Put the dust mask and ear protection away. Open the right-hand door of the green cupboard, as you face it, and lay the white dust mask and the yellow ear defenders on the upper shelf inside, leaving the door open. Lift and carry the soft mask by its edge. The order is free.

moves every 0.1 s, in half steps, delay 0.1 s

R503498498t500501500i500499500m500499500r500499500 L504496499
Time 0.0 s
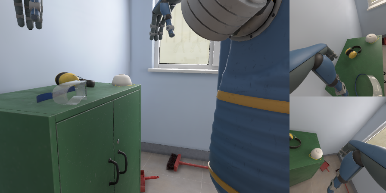C511 R517472533500600500455500589153t526483696i537667699m507668700r478668694e643393491 L399471436500600500545500411154t526517696i537333698m507332700r478331694e513382410

R500512493500502503500t500509502i500491501m500491500r500491500 L503500505
R496536484499504506500t500512502i500487501m500488500r500488500 L502506516500500503500
R490566473499508508500t500515501i500487500m500488500r500488500 L501514529501500504500
R485590462499510513500t500511500i500488500m500488500r500488500 L499522540500500507500
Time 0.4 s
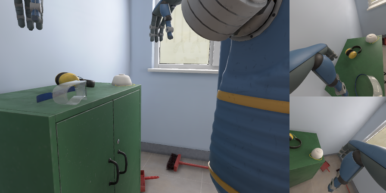C511 R516475531499600500456500590137t527493698i537655700m507658700r478658694e643393491 L399471438500600500545500411154t526517696i537333698m507332700r478331694e513382410

R482608454498512514500t500509499i500488500m500488500r500488500 L499526547500500507500
R480618448499512516500t500511500i500487500m500488500r500488500 L500530552501500509500
R480622445498512514500t500512500i500488500m500488500r500488500 L498530553
R480626445496512515500t500512500i500488500m500488500r500488500 L497530554503500508500
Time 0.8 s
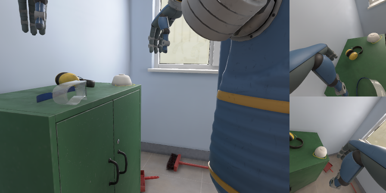C511 R512493525491600500462497592106t527508698i537638700m507642700r478642694e640394491 L398476445496600500545502411154t526517696i537333698m507332700r478331694e514385415

R479626446496512515500t500510500i500488500m500488500r500488500 L494530553
R479626446496512515500t500509500i500488500m500488500r500488500 L494530553505502507500
R479624446495512513500t500510500i500488500m500488500r500488500 L494530553
R479626446495512513500t500509500i500488500m500488500r500488500 L494530553505502507500
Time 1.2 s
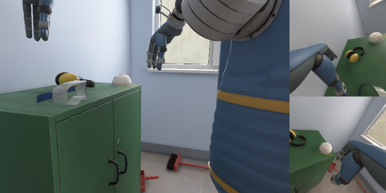C511 R508513516483599499469495595077t527521698i537623700m507626700r478626694e631397491 L397482454493600501545504411154t526517696i537333698m507332700r478331694e514388419

R478624445495512513500t500509500i500489500m500488500r500488500 L491530553
R478626445495512513500t500509500i500495500m500490500r500495500 L491530553505500504500
R478626445493512515500t500510500i500497500m500495500r500495500 L488530553505502504500
R477626447493512515500t500502500i500497500m500499500r500496500 L487530551507502503500
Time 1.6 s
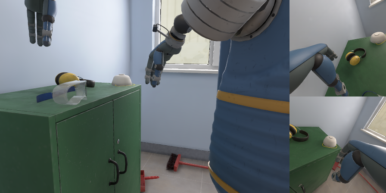C511 R503533508476597498476496597053t527533698i537611700m507612700r478614694e619404492 L395487463491600503544507411154t526517696i537333698m507332700r478331694e513392423

R479626446493510515500t501510498i500492499m500496499 L488530553507502503500
R479626446493510515500t500502500i500499500m500499500r500499500 L490530551
R479626446493510515500t500512498i500495499m500496499e426612524 L494528553503500505500
R479626446493510515500t499499501i500504501m500501501e429620524 L498528556503498505500
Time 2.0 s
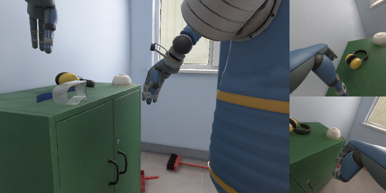C511 R499554500468595496482498598042t527540697i537607699m507609699r478611694e606417494 L392493472491599505543509410154t526517696i537333698m507332700r478331694e510395425

R479628446494510516500m500501500 L502526558503496508500
R480628445494510519500 L506526557501494509500
R482628447495510521500i500501500 L509524557500494510500
R483628446496510522500 L516524560497492512500e524532534
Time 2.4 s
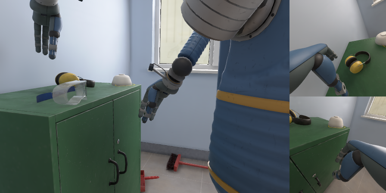C511 R494575491459591495487500599044t526540698i537610700m507610699r478611694e595435497 L392498481487599506545511411154t526517696i537333698m507332700r478331694e510399430

R484628447496508522500 L520522562496490515500e529524526
R485628444497508524500 L524520564494488516500e534516520
R486626446497508524500 L528518563494488516500e536514519
R488622449497508524500 L532516561493486517500e537516520
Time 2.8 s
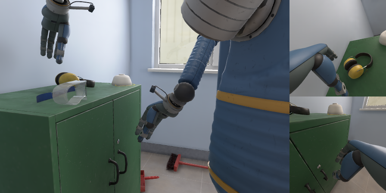C511 R491595483448585496492500600044t526540698i537609700m507610699r478611694e586458498 L394502491480598502550512414154t526517696i537333698m507332700r478331694e517402434

R489612454499508523500e487664489 L532514558493486517500e537518520
R491600460501508522500e513674501 L530512552492488516500e535522522
R493586463500506520500e532672507 L528510546493490515500e530528525
R496574471500506517500e533646501 L525508539494490512500e528534529
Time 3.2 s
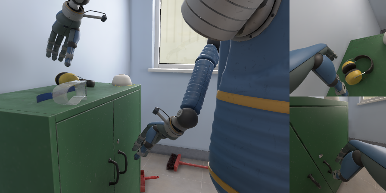C511 R488613475438578497495500600044t526540698i537609700m507610699r478611694e583483496 L398505499472596496555512418154t526517696i537333698m507332700r478331694e525404436

R499554481e524602495 L521504529494492509500e520530525
R501532492500502507500 Le507522517
hold
hold
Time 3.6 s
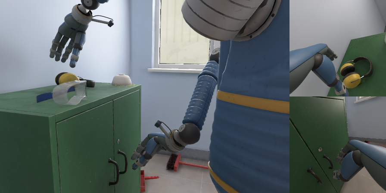C511 R486621472433574499497500600044t526540698i537609700m507610699r478611694e586502495 L400506504468594491559512420154t526517696i537333698m507332700r478331694e530407439

hold
hold
hold
hold
R503494500 L505494497
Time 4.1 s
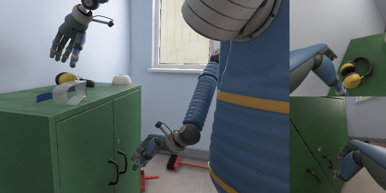C511 R487622472433574498497500600044t526540698i537609700m507610699r478611694e587503495 L400506504468594491558512420154t526517696i537333698m507332700r478331694e530407439

R503492500 L506492498
hold
L506494498
hold
hold
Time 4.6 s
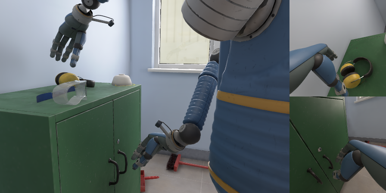C511 R487621472433574498497500600044t526540698i537609700m507610699r478611694e587502496 L400506504468594491558512420154t526517696i537333698m507332700r478331694e531406439

hold
R484502504t500504500i500497500m500498501r500497500
R464508511t500506500i500494500m500496501r500495500e501526492
R447512516t500506500i500494500m500495500r500495500e509542491
R442512519t500505500i500494500m500494500r500495500e506544488
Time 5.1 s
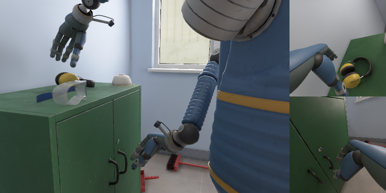C511 R484622473433574498497500600038t526543698i537606700m507608700r478608694e587503495 L401506504468594491558512420154t526517696i537333698m507332700r478331694e531406439

R448508517t500505500i500494500m500494500r500495500
R456504514t500504500i500494500m500494500r500495500
R473500507t500505500i500494500m500494500r500495500
Rt500505500i500494500m500494500r500495500
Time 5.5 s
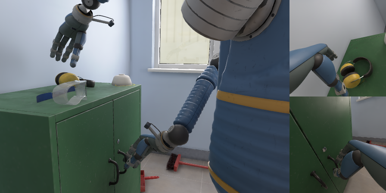C511 R476624476433574498497500600024t527549698i537599700m507600700r478601694e587508493 L401506504468594491558512420154t526517696i537333698m507332700r478331694e531406439

Rt500505500i500494500m500494500r500495500
Rt500505500i500493500m500494500r500495500
Rt500505500i500493500m500494500r500495500
Rt500505500i500493500m500494500r500495500
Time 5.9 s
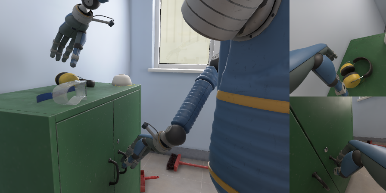C511 R474624476433574498497500600010t527555698i537591700m507593700r478595694e586509492 L401506504468594491558512420154t526517696i537333698m507332700r478331694e531406439

Rt500505499i500495499m500499499r500495500
Rt500505498i500496498m500497498r500491500
Rt501516494i500491496m500494497r500491500
Rt502521493i499489496m500491497
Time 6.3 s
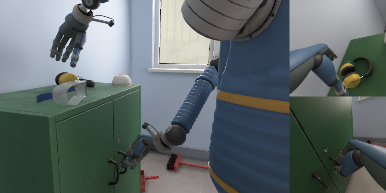C511 R474624476433574498497500600002t527559698i537584700m507590700r478588694e586509492 L401506504468594491558512420154t526517696i537333698m507332700r478331694e531406439

hold
R503496500
Rt502521493i500490496m501491496
Rt502524491i500488495
R506496498t503529489i500485494m501489495
R513496498500498503500t502526490i499488495m501490495
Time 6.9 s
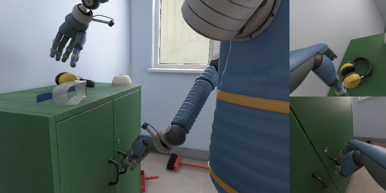C511 R474625476433574498497500600000t527561697i537582699m507589700r478581694e586509492 L401506504468594491558512420154t526517696i537333698m507332700r478331694e531406439

R525496497500496503500t501521493i499491496m501491496
R538496495500494500500t501524491i499489495
R554496496500490500500t502527490i499487494m501489495
R568496495500488500500t502528489i499486494
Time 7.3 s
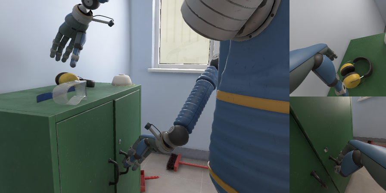C511 R477625476433574497495500600000t527561697i537582699m507589700r478581694e587508494 L400506504468594491558512420154t526517696i537333698m507332700r478331694e531406439

R582496498498484501500
R596496503498482501500
R607496509498480501500
R617496515498478501500
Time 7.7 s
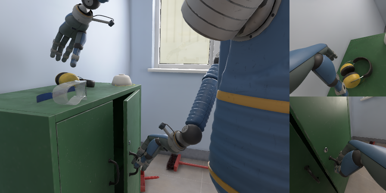C511 R489625475433574491486499599000t527562697i537582698m507590700r478581694e594505500 L401506504468594491558512420154t526517696i537333698m507332700r478331694e531406439

R624496525498478501500
R627496532498476501500
R626496542498476501500
R624496549498474501500
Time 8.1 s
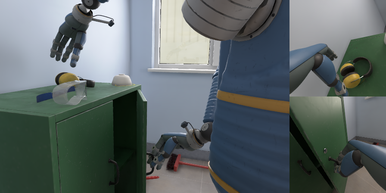C511 R508625478435574483474499597000t527562697i537581698m507589700r478581694e606500510 L401506504468594491558512420154t526517696i537333698m507332700r478331694e531406439

R621496559499474498500
R618496565499474498500
R614496573499476498500i499488495m501488494
R610496581498476501500
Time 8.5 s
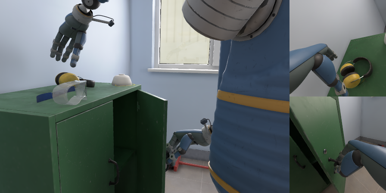C511 R527625486438574474460499592000t527562697i537581698m507589700r478581694e622493519 L401506504468594491558512420154t526517696i537333698m507332700r478331694e530406439

R603496589498476501500i499487495
R598496595498476501500
R591496600499476498500m500488495
R584496607499476498500t503527490
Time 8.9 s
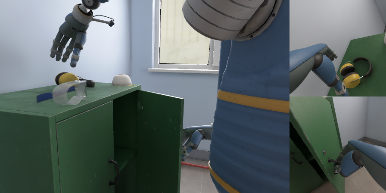C511 R543625499442573465448499585000t526562697i537580698m508589700r478581694e640487526 L401506504468594491558512420154t526517696i537333698m507332700r478331694e530406439

R576496610500476497500
R569496610500478497500
R561496609500480497500
R550496604502482499500i499487494m501487494
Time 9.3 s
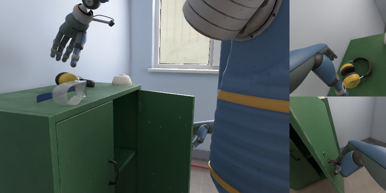C511 R555624515447573457436500577000t526562697i537580698m507590700r478581694e658483528 L401506504468594491558512420154t526517696i537333698m507332700r478331694e530406439

R542496596502484499500
R533496587502486499500
R526498575500488497500
R521498566500490497500
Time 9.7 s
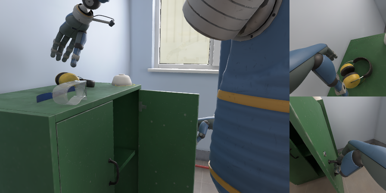C511 R561624530452573452428499570000t526563697i536581698m506590700r478581694e662482528 L401506504468594491558512420154t526517696i537333698m507332700r478331694e530406439

R515498556500490497500
R512498548500490497500 L499496496
R509498533500492497500
R506496518
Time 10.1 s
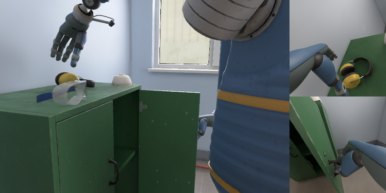C511 R563624539455573449424499565000t526564697i536581698m506591700r478581694e656482528 L401506504468594491558513420154t526517696i537333698m507332700r478331694e530406439

hold
hold
hold
L500498497
L500502497t500497501i500503501m500504500r500504500
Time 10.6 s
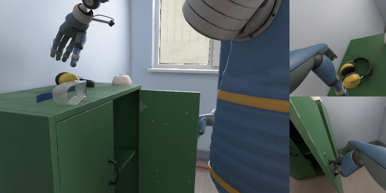C511 R563624541456574448423499564000t526564697i536581698m506591700r478581694e654482528 L401506504468594491558512420154t526517696i537333698m507332700r478331694e530406439

L498524497504502502500t500493502i500504501m500502500e467496494
L498548497508502504500t500497501i500502501m500503500
L497568495508502504500t500492502i500504501m500504500
L498574494507502503500t500501500i500499500m500501500e432494487
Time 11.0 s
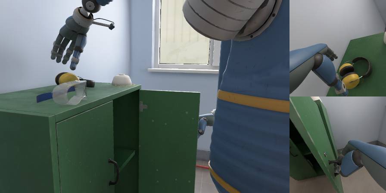C511 R563624541456574448423499564000t526564697i536581698m506591700r478581694e654482528 L400510504466594493557515420151t527513698i537336699m507335699r478335694e528404437

Rt504524491m502485493 L500576493506502501500t500502499i500499500e458526518
L501574494504500502500e481550538
L503572493e490558544
L502562496501500502500e484548533
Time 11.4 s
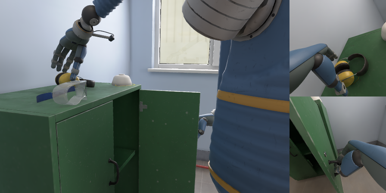C511 R563625541456574448423499564000t526563697i536581698m507591700r478581694e654482528 L400522504465594497557518420151t527513697i537337700m507336700r478335694e522405437

L501546494e478532521
R505496497
hold
hold
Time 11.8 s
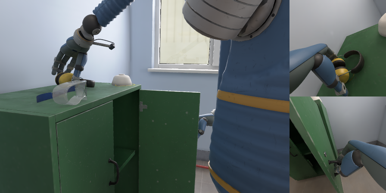C511 R563625541456574448423499564000t526563697i536581698m507591700r478581694e654482528 L400529504465593497557519420151t527514697i537337700m507336700r478335694e522411442

L502500496
hold
Lt500495501i500501500m500503500r500502500
Lt500486501i500510500m500511500r500511500
Lt499486501i500509500m500512500r500512500
Lt499489500i500507499m500512500r500512500
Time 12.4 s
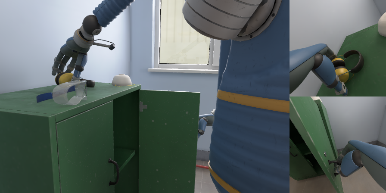C511 R563625541456574448423499564000t526563697i536581698m507591700r478581694e654482528 L400530504465593497557519420140t527507698i537342701m507341700r478340694e522411442

Lt499500500i500508499m500511500r500511500
Lt500497500i500499500m500501500r500502500
Lt500488501i500500501
Rt505524491m501484492 Lt501479501i500503501m500500501r500497500
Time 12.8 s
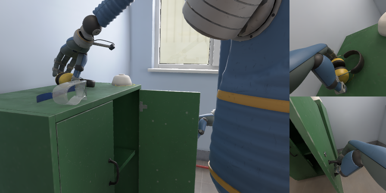C511 R563625541456574448423499564000t526563697i536581698m507591700r478581694e654482528 L400530504465593497557518420126t526503698i537351700m507351700r478354694e522411442

L500496497t500483501i500507501m500504500
L502486496t500484501i500510501m500508500r500501500e473488487
Rt504527490m500486494 L505472497r500502500e465468471
L517454493500498500500e470448455
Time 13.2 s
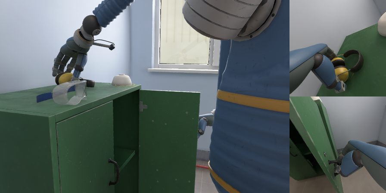C511 R563625541456574448423499564000t526563697i536581698m508591700r478581694e654482528 L400530504465593497557518420124t527497698i537347700m507347700r478351694e522411442

Rt504526490m500485493 L531438488500496500500
L549436482500496497500
L558442481500494497500
L549460482
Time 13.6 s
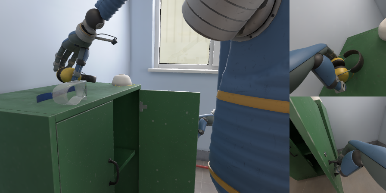C511 R563624541456574448423499564000t526564697i536581698m506591700r478581694e654482528 L404522503464593496558519421124t527498698i537348700m507348700r478352694e523402435

hold
hold
hold
L500500497499500498500
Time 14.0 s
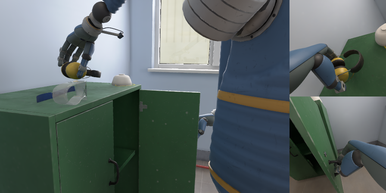C511 R563624541456574448423499564000t526564697i536581698m506591700r478581694e654482528 L410517501465593495560519422124t527498698i537348700m507348700r478353694e527397430

hold
L503496498
L513492493
L537486486500496500500
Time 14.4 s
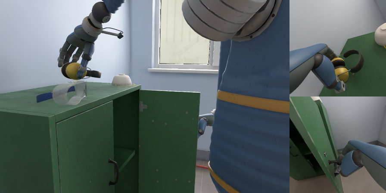C511 R563624541456574448423499564000t526564697i536581698m506591700r478581694e654482528 L410517501465594495560518422124t527498698i537348700m507348700r478353694e525396429

L565478478499492498500
L597474470499488498500
L618478465498486497500
L634488463498486497500
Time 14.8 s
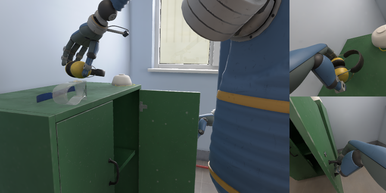C511 R563624541456574448423499564000t526564697i536581698m506591700r478581694e654482528 L418515499466594494563518424124t527498698i537348700m507348700r478353694e533393427

L638498463497484495500e558464451
L641506463497484495500e535458443
L639512464497482495500e509450437
L645514472494486499500e504456440
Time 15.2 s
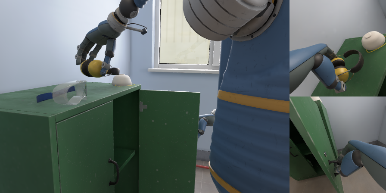C511 R563624541456573448423499564000t526564697i536581698m506591700r478581694e654482528 L438514493469595491570517431124t527498698i537348700m507348700r478353694e549389420

L650520476493486500500e484460447
L649530477493488497500e460464455
R503498498 L644540478494486495500e432468470
L636548481497484492500e402472487
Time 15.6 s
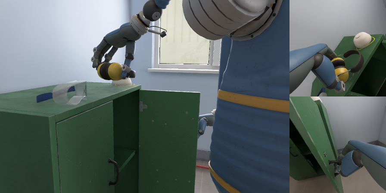C511 R563624541456573448423499564000t526564697i536581698m506591700r478581694e654482528 L461517488469594487576517438124t527498698i537348700m507348700r478353694e556384411

L631556487499482491500e388486509
L627568495499482491500e381508536
R505498497 L618578504499482488500e379530562
Rt503526490 L607592512499482488500e375554587
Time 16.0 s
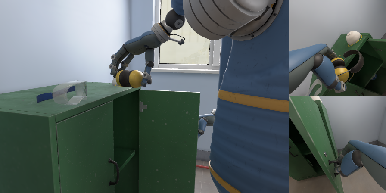C511 R563624541456574448423499564000t526564697i536581698m506591700r478581694e653482528 L482526486471594485582517445124t527498698i537348700m507348700r478353694e547381410

L592604518500482490500e375578607
L576616524500482493500e371602619
L558626530500484493500e387622623
L534632534501484494500e419630617
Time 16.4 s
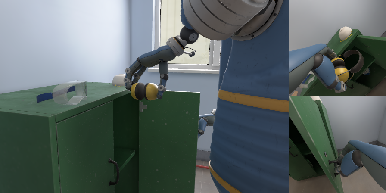C511 R563624541456574449423499564000t526564697i536581698m506591700r478581694e654482528 L498542488475595482588515454124t527498698i537348700m507348700r478353694e531390424

L513636535503484493500e428640608
L492638530504486495500e421644596
L473636527503486498500e409648582
L451632521504488499500e424642569
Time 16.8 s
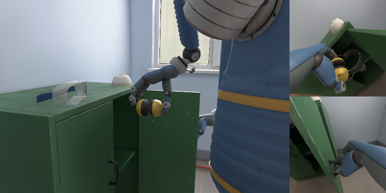C511 R563624541456574449423499564000t526564697i536581698m506591700r478581694e654482528 L502563494478595479592513463124t527498698i537348700m507348700r478353694e520411441

L434628515504488499500e442632556
L421620507503488500500e455618544
L410612498504488502500e456608534
L400602491502490503500e454600525
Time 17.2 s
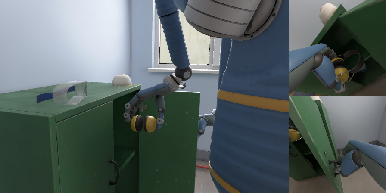C511 R563624541456574449423499564000t526564697i536581698m506591700r478581694e654482528 L494584497480595478595513470124t527498698i537348700m507348700r478353694e509431451

L392594484502490503500e451592518
L388588477502490503500e449588512
L384584472502490503500e450588509
L382580469501490504500e449586505
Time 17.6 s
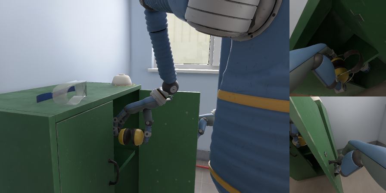C511 R563624541456574449423499564000t526564697i536581698m506591700r478581694e654482528 L478601496480595476596514476124t527498698i537348700m507348700r478353694e502445454

L381578467501490504500e458582503
L380574466502492506500
L382570466502492506500
L387566466502492506500
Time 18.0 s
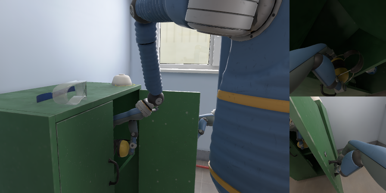C511 R563624541456574449423499564000t526564697i536581698m506591700r478581694e654482528 L459614491481594474597515482124t527498698i537348700m507348700r478353694e494456454

L396560469501494504500
L406556472501494504500e456574487
L419550477
L434544481501498504500
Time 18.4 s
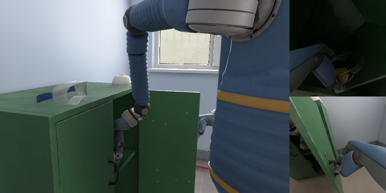C511 R563624541456574449423499564000t525564697i536581698m506591700r478581694e654482528 L442625487480594472598517486124t527498698i537348700m507348700r478353694e488467453

L449538487501498504500
L464530491
L479522495
L488510497
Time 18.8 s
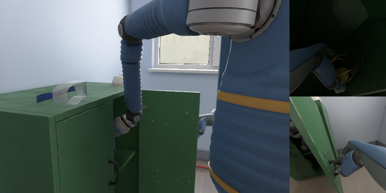C511 R563624541456574449423499564000t525564697i536581698m506591700r478581694e654482528 L433632484480594471598518488124t527498698i537348700m507348700r478353694e484475452

hold
hold
hold
hold
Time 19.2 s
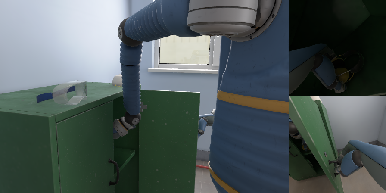C511 R563624541456574448423499564000t525564697i536581698m506591700r478581694e654482528 L432634484479594472598518488124t527498698i537348700m507348700r478353694e484477451

hold
hold
L499498498
hold
hold
L499496498
hold
hold
R500496497500500500500
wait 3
R500496497500500500500
hold
Ri500487494
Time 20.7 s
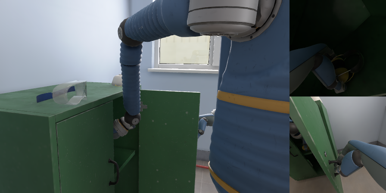C511 R563624541456574449423498563000t525564697i536581698m506591700r478581694e654482528 L431634484479594472597519488124t527498698i537348700m507348700r478353694e484477451

Rt502525489
Rt501520492i500490496m502488495 L500498497t500487501i499507501m501505500
Rt500506497i500498499m501495498 Lt500495500i500503500m500502500
Rt499497500i500503501m500501500r500501500 Lt500501500i500499500m500499500r500499500
Rt499496500i500505501m499502500r500502500 Lt500502500i500498500m500498500r500498500
Rt499496500i500505501m499503500r500504500 Lt500503500i500497500m500497500r500496500
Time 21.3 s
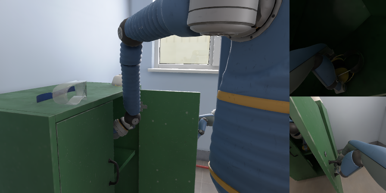C511 R563624541456574449423498564000t525562696i537582698m507591700r478581694e654482528 L431634484479594472597519488126t527499698i537348700m507348700r478352694e484477451

Rt500496500i500505500m500504500r500505500 Lt500503500i500496500m500496500r500495500
Rt501489500i500515500m500510499r500515500 Lt500512500i500494501m500489500r500485500
Rt501481501i500523501m501516499r500522500 Lt500512500m500491500r500488500
Rt501478501m501516499r500526500 Li500497500r500491500
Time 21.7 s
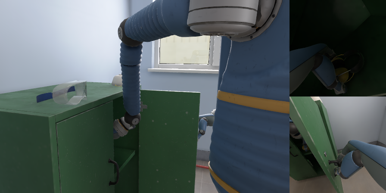C511 R563624541456574449423498564013t525555696i537590699m506597700r478589694e654482528 L431634484479594472597519488139t526506698i537341700m507341700r478344694e484477451

Ri500516500m501513500 Lt500503499i500497499
Ri500509500r500510500 Lt500501500i500497499
hold
Rt501500500
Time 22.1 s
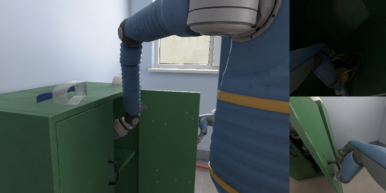C511 R563624541456574448423498564055t526534697i537614700m507615699r478615694e654482528 L431634484479594472597519488152t526514697i537337700m507336700r478335694e484477451

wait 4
R503494505 L503486498501500502500
R509492513499502498500 L507472500502500506500
R513488525 L521452502501502509500
R513484532 L537436503503504510500
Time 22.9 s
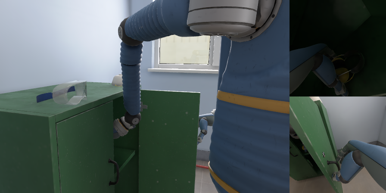C511 R563624542456574448423499564056t526534697i537616700m507616699r478617694e654482528 L431633484478593472597520488153t526514697i537336699m507336700r478335694e485476452

R512482538499500498500 L560424508504506509500e544448517
R512480541 L578416513504508509500e550438515
R514482539 L596416517505510507500
R511482536502500499500 L607416519505512504500
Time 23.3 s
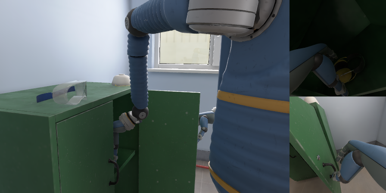C511 R566622548456573448423500564056t526534697i537616700m507616699r478617694e653481528 L439622486472593476596525485153t526514697i537336699m507336700r478335694e491466454

R509484530 L616420520504514499500e563428509
R510484527 L620422523505516497500e554428503
R507484524 L620424523505518494500e523438494
R508486521502502499500 L621426524505518494500e512440489
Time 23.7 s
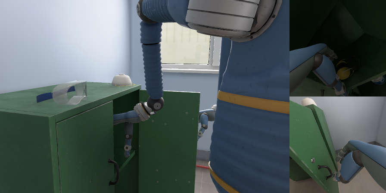C511 R568620554457574448423500564056t526534697i537616700m507616699r478617694e652480528 L456609489468593482594528479153t526514697i537336699m507336700r478335694e502453456

R508486519 L621426524507518493500e513444488
R507486517 L621426524506520491500e496450484
R508488514503500498500 L620424527507522490500e496446481
R507488513 L617422527507522490500e500444480
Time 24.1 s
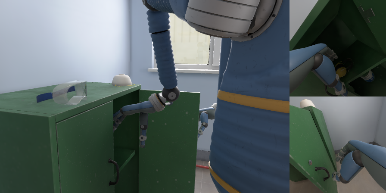C511 R569618557457574448423500564056t526534697i537616700m507616699r478617694e652479528 L475598494469595489592526470153t526514697i537336699m507336700r478335694e506442454

R505488511 L613418527507524490500e515438480
R507488510 L610414527509524489500e523432476
R507488507503502500500 L606406527510528490500e525426473
R507488507 L600400527510530490500e522420465
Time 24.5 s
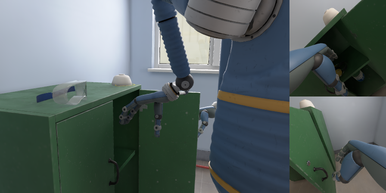C511 R570617560458575449423500564056t526534697i537616700m507616699r478617694e651478528 L494586499472596497588524459153t526514697i537336699m507336700r478335694e508432451

R508488504 L589392527513534491500e511416457
R508488504503500498500 L574384528514536492500e499412447
R508488501 L551374530517536493500
R508488504 L531368529518538494500
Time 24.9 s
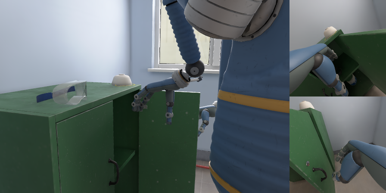C511 R571616561457575450423499564056t526534697i537616700m507616699r478617694e653477528 L508569504477597509580524446153t526514697i537336699m507336700r478335694e512417444

R509488506 L506364535518536494500
R510488507 L484366539515536494500
R510488507502502499500 L458372545514532495500
R510488507 L440380550509528496500
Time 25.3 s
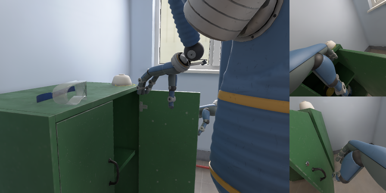C511 R573615562458576450423499564056t526534697i537616700m507616699r478617694e653476528 L512549510482596522569528433153t526514697i537336699m507336700r478335694e507402431

R510488507 L424390555507522495500
R509488509503500500500 L413398560505518497500
R509490509 L403410564500514497500
R509490509 L398418571499510498500
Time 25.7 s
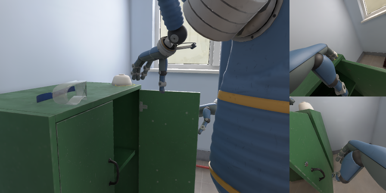C511 R574613564458576451424499565056t526534697i537616700m507616699r478617694e654474528 L502532520488596527559529424153t526514697i537336699m507336700r478335694e494392415

R509492509 L393428574496506498500
R509492509 L390434576494504499500e503500500
R507492507 L391442578493500500500e521504522
R506492505 L396450577491498501500e543508543
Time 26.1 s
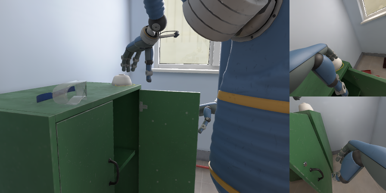C511 R576613566458577452424498565056t526534697i537616700m507616699r478617694e654474528 L486521531491597523555524420153t526514697i537336699m507336700r478335694e489390408

R506492505 L405456573491496501500e537520552
R506492505 L416462568492496503500e510534552
L428468561495496503500
R504494502 L437474550495496503500
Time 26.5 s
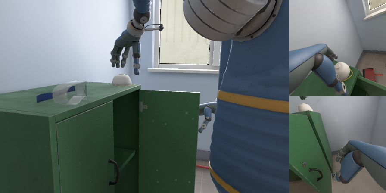C511 R577612567458577452424498565056t526534697i537616700m507616699r478617694e655474528 L470515542493599516556517419153t526514697i537336699m507336700r478335694e493391412

L457484533
hold
hold
hold
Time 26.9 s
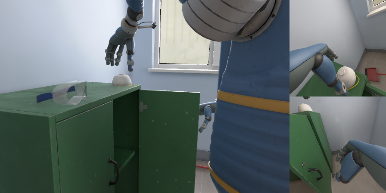C511 R577612568458577452424498565056t526534697i537616700m507616699r478617694e655474528 L462512549492599512557514419153t526514697i537336699m507336700r478335694e488396415

hold
hold
hold
hold
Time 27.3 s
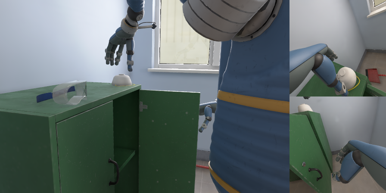C511 R577612568457577452424498565056t526534697i537616700m507616699r478617694e655474528 L462512549491599513557516419153t526514697i537336699m507336700r478335694e489395416

R497494495 L499498496
hold
hold
R499496496
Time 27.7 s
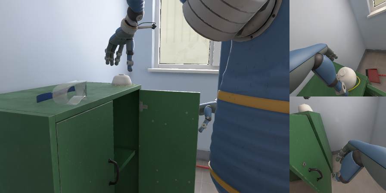C511 R577612567457576452424498565056t526534697i537616700m507616699r478617694e655474528 L462512549491599513557516420153t526514697i537336699m507336700r478335694e490395416

hold
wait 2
L497518502491498494500t500495501i500505500m500505500r500504500
L493542507485496489500t500493502i500503501m500501500r500505500
L491570509480496485500t500497501i500503500m500502500r500502500
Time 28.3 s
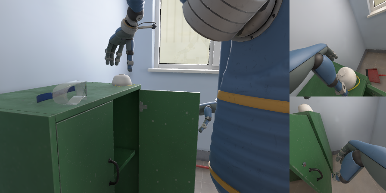C511 R577612567457577452424498565056t526534697i537616700m507616699r478617694e655474528 L462512549491599512557515420150t527513698i537338700m507337700r478336694e489396416

L491588509482496486500t500496501i500502500m500501500r500501500
L495586503487498489500t500490502i500506501m500503500r500501500e462580550
L497576500t500501499i500499500m500502500e477564544
L500558497t500499500i500502500
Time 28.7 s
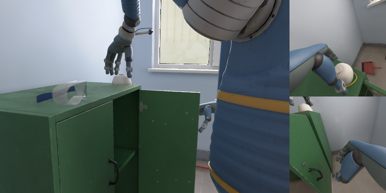C511 R577612567458577452424498565056t526534697i537616700m507616699r478617694e655474528 L461525551499600501560501420138t527505700i537343700m507340700r478339694e481407423

L500544497502500499500t500506498i500497499
L500528497i500498499
hold
hold
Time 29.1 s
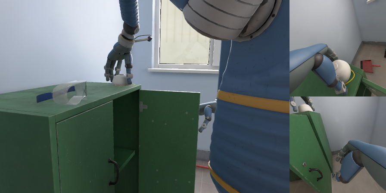C511 R577612567458577452424498565056t526534697i537616700m507616699r478617694e655474528 L462534551500600500560500420142t527508698i537341700m507340700r478340694e480411426

hold
hold
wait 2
Lt500491500i500509500m500508500r500508500
Lt500487500i500513500m500512500r500511500
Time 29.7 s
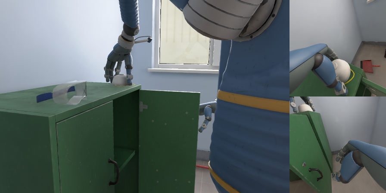C511 R577612567458577452424498565056t526534697i537616700m507616699r478617694e655474528 L461535551500600500560500420143t527509698i537341700m507340700r478340694e480411426

Lt500488500i500512500m500512500r500511500
Lt500488500i500512500m500512500r500511500
Lt500495500i500506500m500510500r500511500
Lt500496500i500505500m500505500r500505500
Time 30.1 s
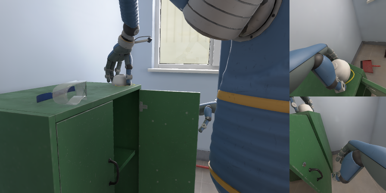C511 R577612567458577452424498565056t526534697i537616700m507616699r478617694e655474528 L461535551500600500560500420112t527494698i537357700m507355700r478354694e480411426

Lt500496500i500503500r500506500
Lt500484500i500509500m500502499
Lt501474499i500515500m500506499
hold
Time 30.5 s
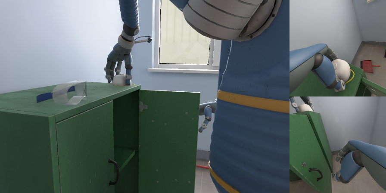C511 R577612567458577452424498565056t526534697i537616700m507616699r478617694e655474528 L461535551500600500560500420103t527489698i537361700m507361699r478363694e480411426

L500490497t501481499m500508500r500504500
L502476496t501489500i500511500m500505500
L508458494500498500500t501494500i500508500m500503500
L519440489499498498500t500497500i500505500m500501500
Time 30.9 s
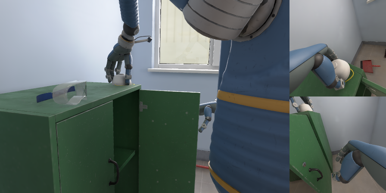C511 R577612567458577452424498565056t526534697i537616700m507616699r478617694e655474528 L461534551500600500560500420095t527484698i537364700m507364699r478366694e480411426

L532434482496496498500t500499500i500503500m500499500
L544438476495496496500t500501500i500502500e506486491
L543452477t500501500i500501500e505492497
L530472483496498498500t500499500i500503500m500502500r500503500e500504503
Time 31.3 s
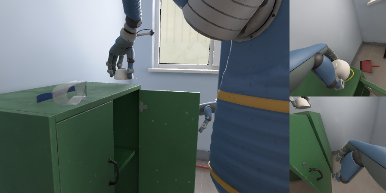C511 R577612567458576452424498565056t526534697i537616700m507616699r478617694e655474528 L466525549501600499562499421095t527485698i537365700m507363699r478367694e482406423

hold
hold
Lt501499500
Li500501500
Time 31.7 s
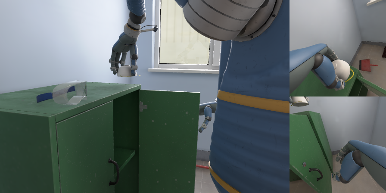C511 R577612567458576452424498565056t526534697i537616700m507616699r478617694e655474528 L469521547502600498562497422095t526486698i537366700m507365699r478370694e483404421

hold
Lt500499500
L512494489499498498500
L536486479498496497500m500499500
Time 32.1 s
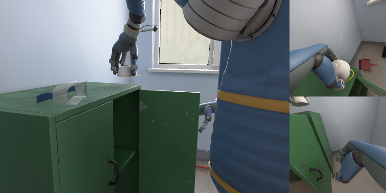C511 R577612567458577452424498565056t526534697i537616700m507616699r478617694e655474528 L469521547502600497562497422095t527486698i537366700m507365699r478370694e483404421

L566482465495492493500
L591484452493490493500
L607494443490486493500e542482507
L614510436489486491500
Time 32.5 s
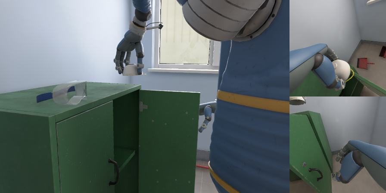C511 R577612567458576452424498565056t526534697i537616700m507616699r478617694e655474528 L480520542505600496566493425095t527486698i537366700m507364699r478370694e487400420

L614526433487484489500
L613540431486484488500
L608552427486482488500e543504526
L601566428488482487500e539510531
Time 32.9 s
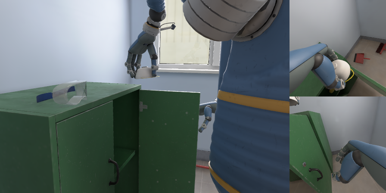C511 R577612567457576451424498565056t526534697i537616700m507616699r478617694e655474528 L498524531511599491572486432095t527486698i537366700m507364699r478370694e496395419

L588580427489480488500e537516535
L574594428490480490500e535524542
L555608429491480491500e532532548
L535618433494480492500e528540553
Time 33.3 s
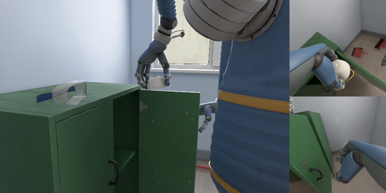C511 R577612567458576452424498565056t526534697i537616700m507616699r478617694e655474528 L513537520518598487578478441095t527486698i537366700m507364699r478370694e504394422

L514626441495480493500
L496630446497482495500
L480632455498484497500e529566568
L467630464500484500500e527574569
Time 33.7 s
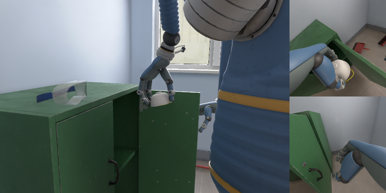C511 R577612567458577452424498565056t526534697i537616700m507616699r478617694e655474528 L515558511523596487583474450095t527486698i537366700m507364699r478370694e510399429

L454628474502486503500
L442624485502488506500e527590572
L434620493503492508500e505598568
L425614502504494509500e475606562
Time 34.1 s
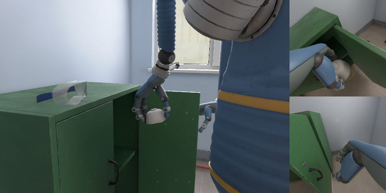C511 R577612567457577452424498565056t526534697i537616700m507616699r478617694e655474528 L508579508524596489586474456095t527486698i537366700m507364699r478370694e514410439

L418612509505494511500e462610557
L412606519507496513500e464612553
L408600526508498514500e453614544
L404596534508500514500e456616539
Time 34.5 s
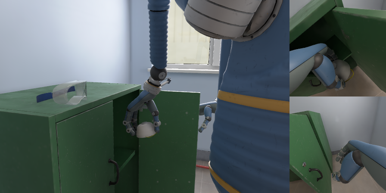C511 R577612567458577452424498565056t526534697i537616700m507616699r478617694e655473528 L495597510520598490588478458095t527486698i537366700m507364699r478370694e509425448

L402592538509502516500e463616534
L400588542509504516500
L399584545512504516500
L399582548512506516500
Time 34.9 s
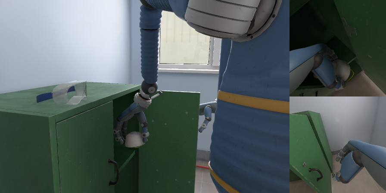C511 R577612567458577452424498565056t526534697i537616700m507616699r478617694e655473528 L480613516513599493589485456095t527486698i537366700m507364699r478370694e503442453

L403578550512506516500
L407572549510506515500
L417566545510504515500
L425558539509504513500
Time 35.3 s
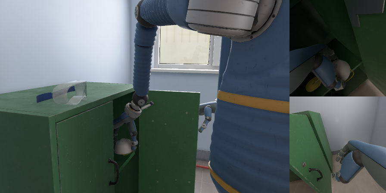C511 R577612567458577452424498565056t526534697i537616700m507616699r478617694e655473528 L465626524507600496588492453095t527486698i537366700m507364699r478370694e499458456

L439552532508504511500
L449544525507504510500
L461538518
L470530514
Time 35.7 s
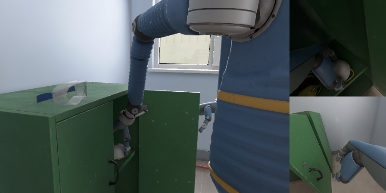C511 R577612567458577452424498565056t526534697i537616700m507616699r478617694e655473528 L455635529502600498587497451095t527486698i537366700m507364699r478370694e497472457

L481520508505500504500
hold
L496500501
hold
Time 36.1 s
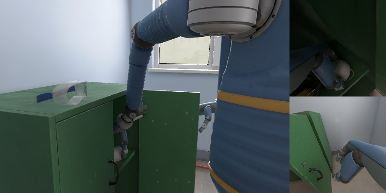C511 R577612567458577452424498565056t526534697i537616700m507616699r478617694e655474528 L452639531501600499587499450095t527486698i537366700m507364699r478370694e496479456

L499496496501500502500
L499496496e488520497
hold
hold
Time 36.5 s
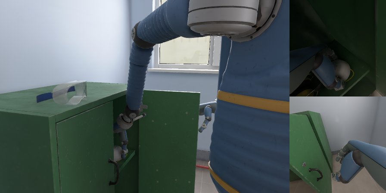C511 R577612567458577452424498565056t526534697i537616700m507616699r478617694e655474528 L452639531500600500587500450095t527486698i537366700m507364699r478370694e496479456

hold
Lt500499500
Lt500499500
Lt500501500i500499500m500499500r500499500
Lt500503500i500497500m500497500r500497500
Lt500504500i500496500m500496500r500496500
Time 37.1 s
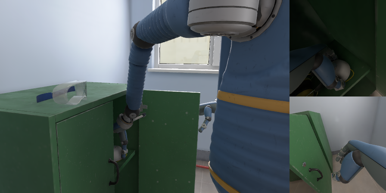C511 R577612567458577452424498565056t526534697i537616700m507616699r478617694e655474528 L452639531500600500587500451096t527486698i537365700m507364699r478370694e496479456

Lt500505500i500495500m500495500r500494500
Lt500512500i500488500m500488500r500482500
Lt500519500i500481500m500481500r500478499
Li500484500r500482499
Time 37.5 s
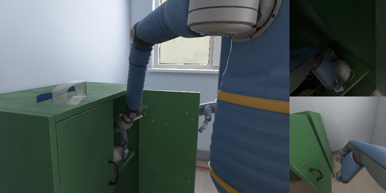C511 R577612567458577452424498565056t526534697i537616700m507616699r478617694e655474528 L452639531500600500587500451117t527497698i537354700m507353699r478355694e495479456

Lr500490500
hold
hold
L502496496501500502500
L504492495503500505500
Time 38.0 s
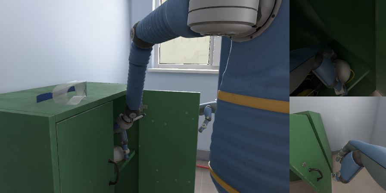C511 R577612567458577452424498565056t526534697i537616700m507616699r478617694e655474528 L452639531500600500587500451142t527509698i537341700m507342699r478340694e495479456

L507486493506500508500
L511478492509500516500e523504508
L517470490512500523500e522500506
L530462483515500531500e525498507
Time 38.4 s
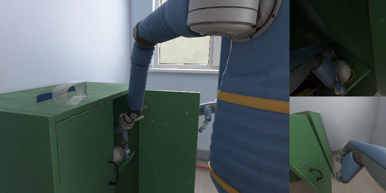C511 R577612567458576452424498565056t526534697i537616700m507616699r478617694e655474528 L452638531496600503587505451142t527509698i537341700m507342699r478340694e498477457

L545454477518500536500e525500507
L571446469517500534500e516496506
L596442463513498528500e497494500
Re496514501 L615448457503498510500e469484491
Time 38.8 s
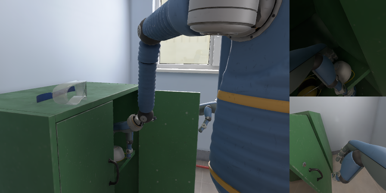C511 R577612567458576451424498564056t526534697i537616700m507616699r478617694e655474528 L457631529478597512584526452142t527509698i537341700m507341699r478340694e503475458

L624458453491496494500e467468489
L625468452483496480500e476456490
L630472451477498472500e487446492
L630466451479500471500
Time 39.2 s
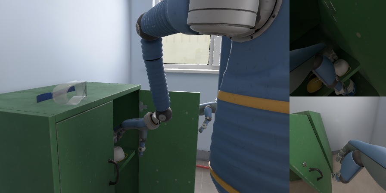C511 R577612567458576451424499564056t526534697i537616700m507616699r478617694e655474528 L476624522474596512584529454142t527509698i537341700m507341699r478340694e500470458

L629462450483500473500
L624456450488500479500
L618452452491500484500e516456498
L609450456495502489500e497474495
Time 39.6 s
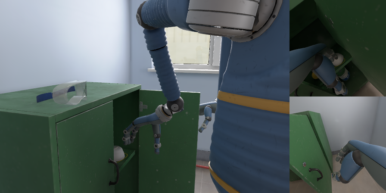C511 R577612567458576451424499564056t526534697i537616700m507616699r478617694e655474528 L497618514487599503587513452142t527509698i537342700m507341699r478340694e501459457

L595452461498502494500e488482494
L579456466e495488496
L563462472502502496500
L542474480
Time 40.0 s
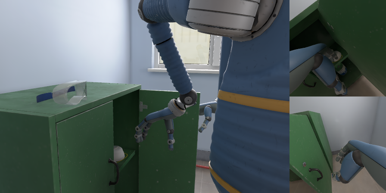C511 R577612567458576451424498564056t526534697i537616700m507616699r478617694e655474528 L513611508490599503587510451142t527509698i537342700m507341699r478340694e502454456

hold
L508494494499500498500
hold
L500496497
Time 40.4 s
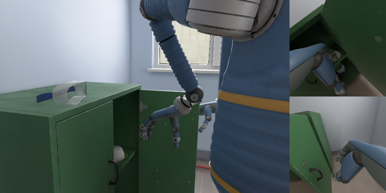C511 R577612567458576452424498565056t526534697i537616700m507616699r478617694e655474528 L518608506491600504587510451142t527509698i537342700m507341699r478340694e503452456

hold
hold
hold
L500496497
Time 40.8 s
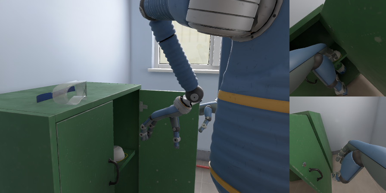C511 R577612567458577452424498565056t526534697i537616700m507616699r478617694e655474528 L518608506491600503587509451142t527509698i537342700m507341699r478340694e503452456

hold
hold
hold
hold
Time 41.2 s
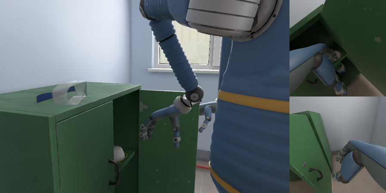C511 R577612567458577452424498565056t526534697i537616700m507616699r478617694e655474528 L518608506491600503587509451142t527509698i537342700m507341699r478340694e503452456

hold
hold
hold
hold
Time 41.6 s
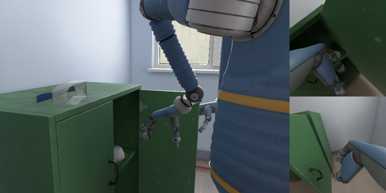C511 R577612567458577452424498565056t526534697i537616700m507616699r478617694e655474528 L518608506491600503587509451142t527509698i537342700m507341699r478340694e503452456

done
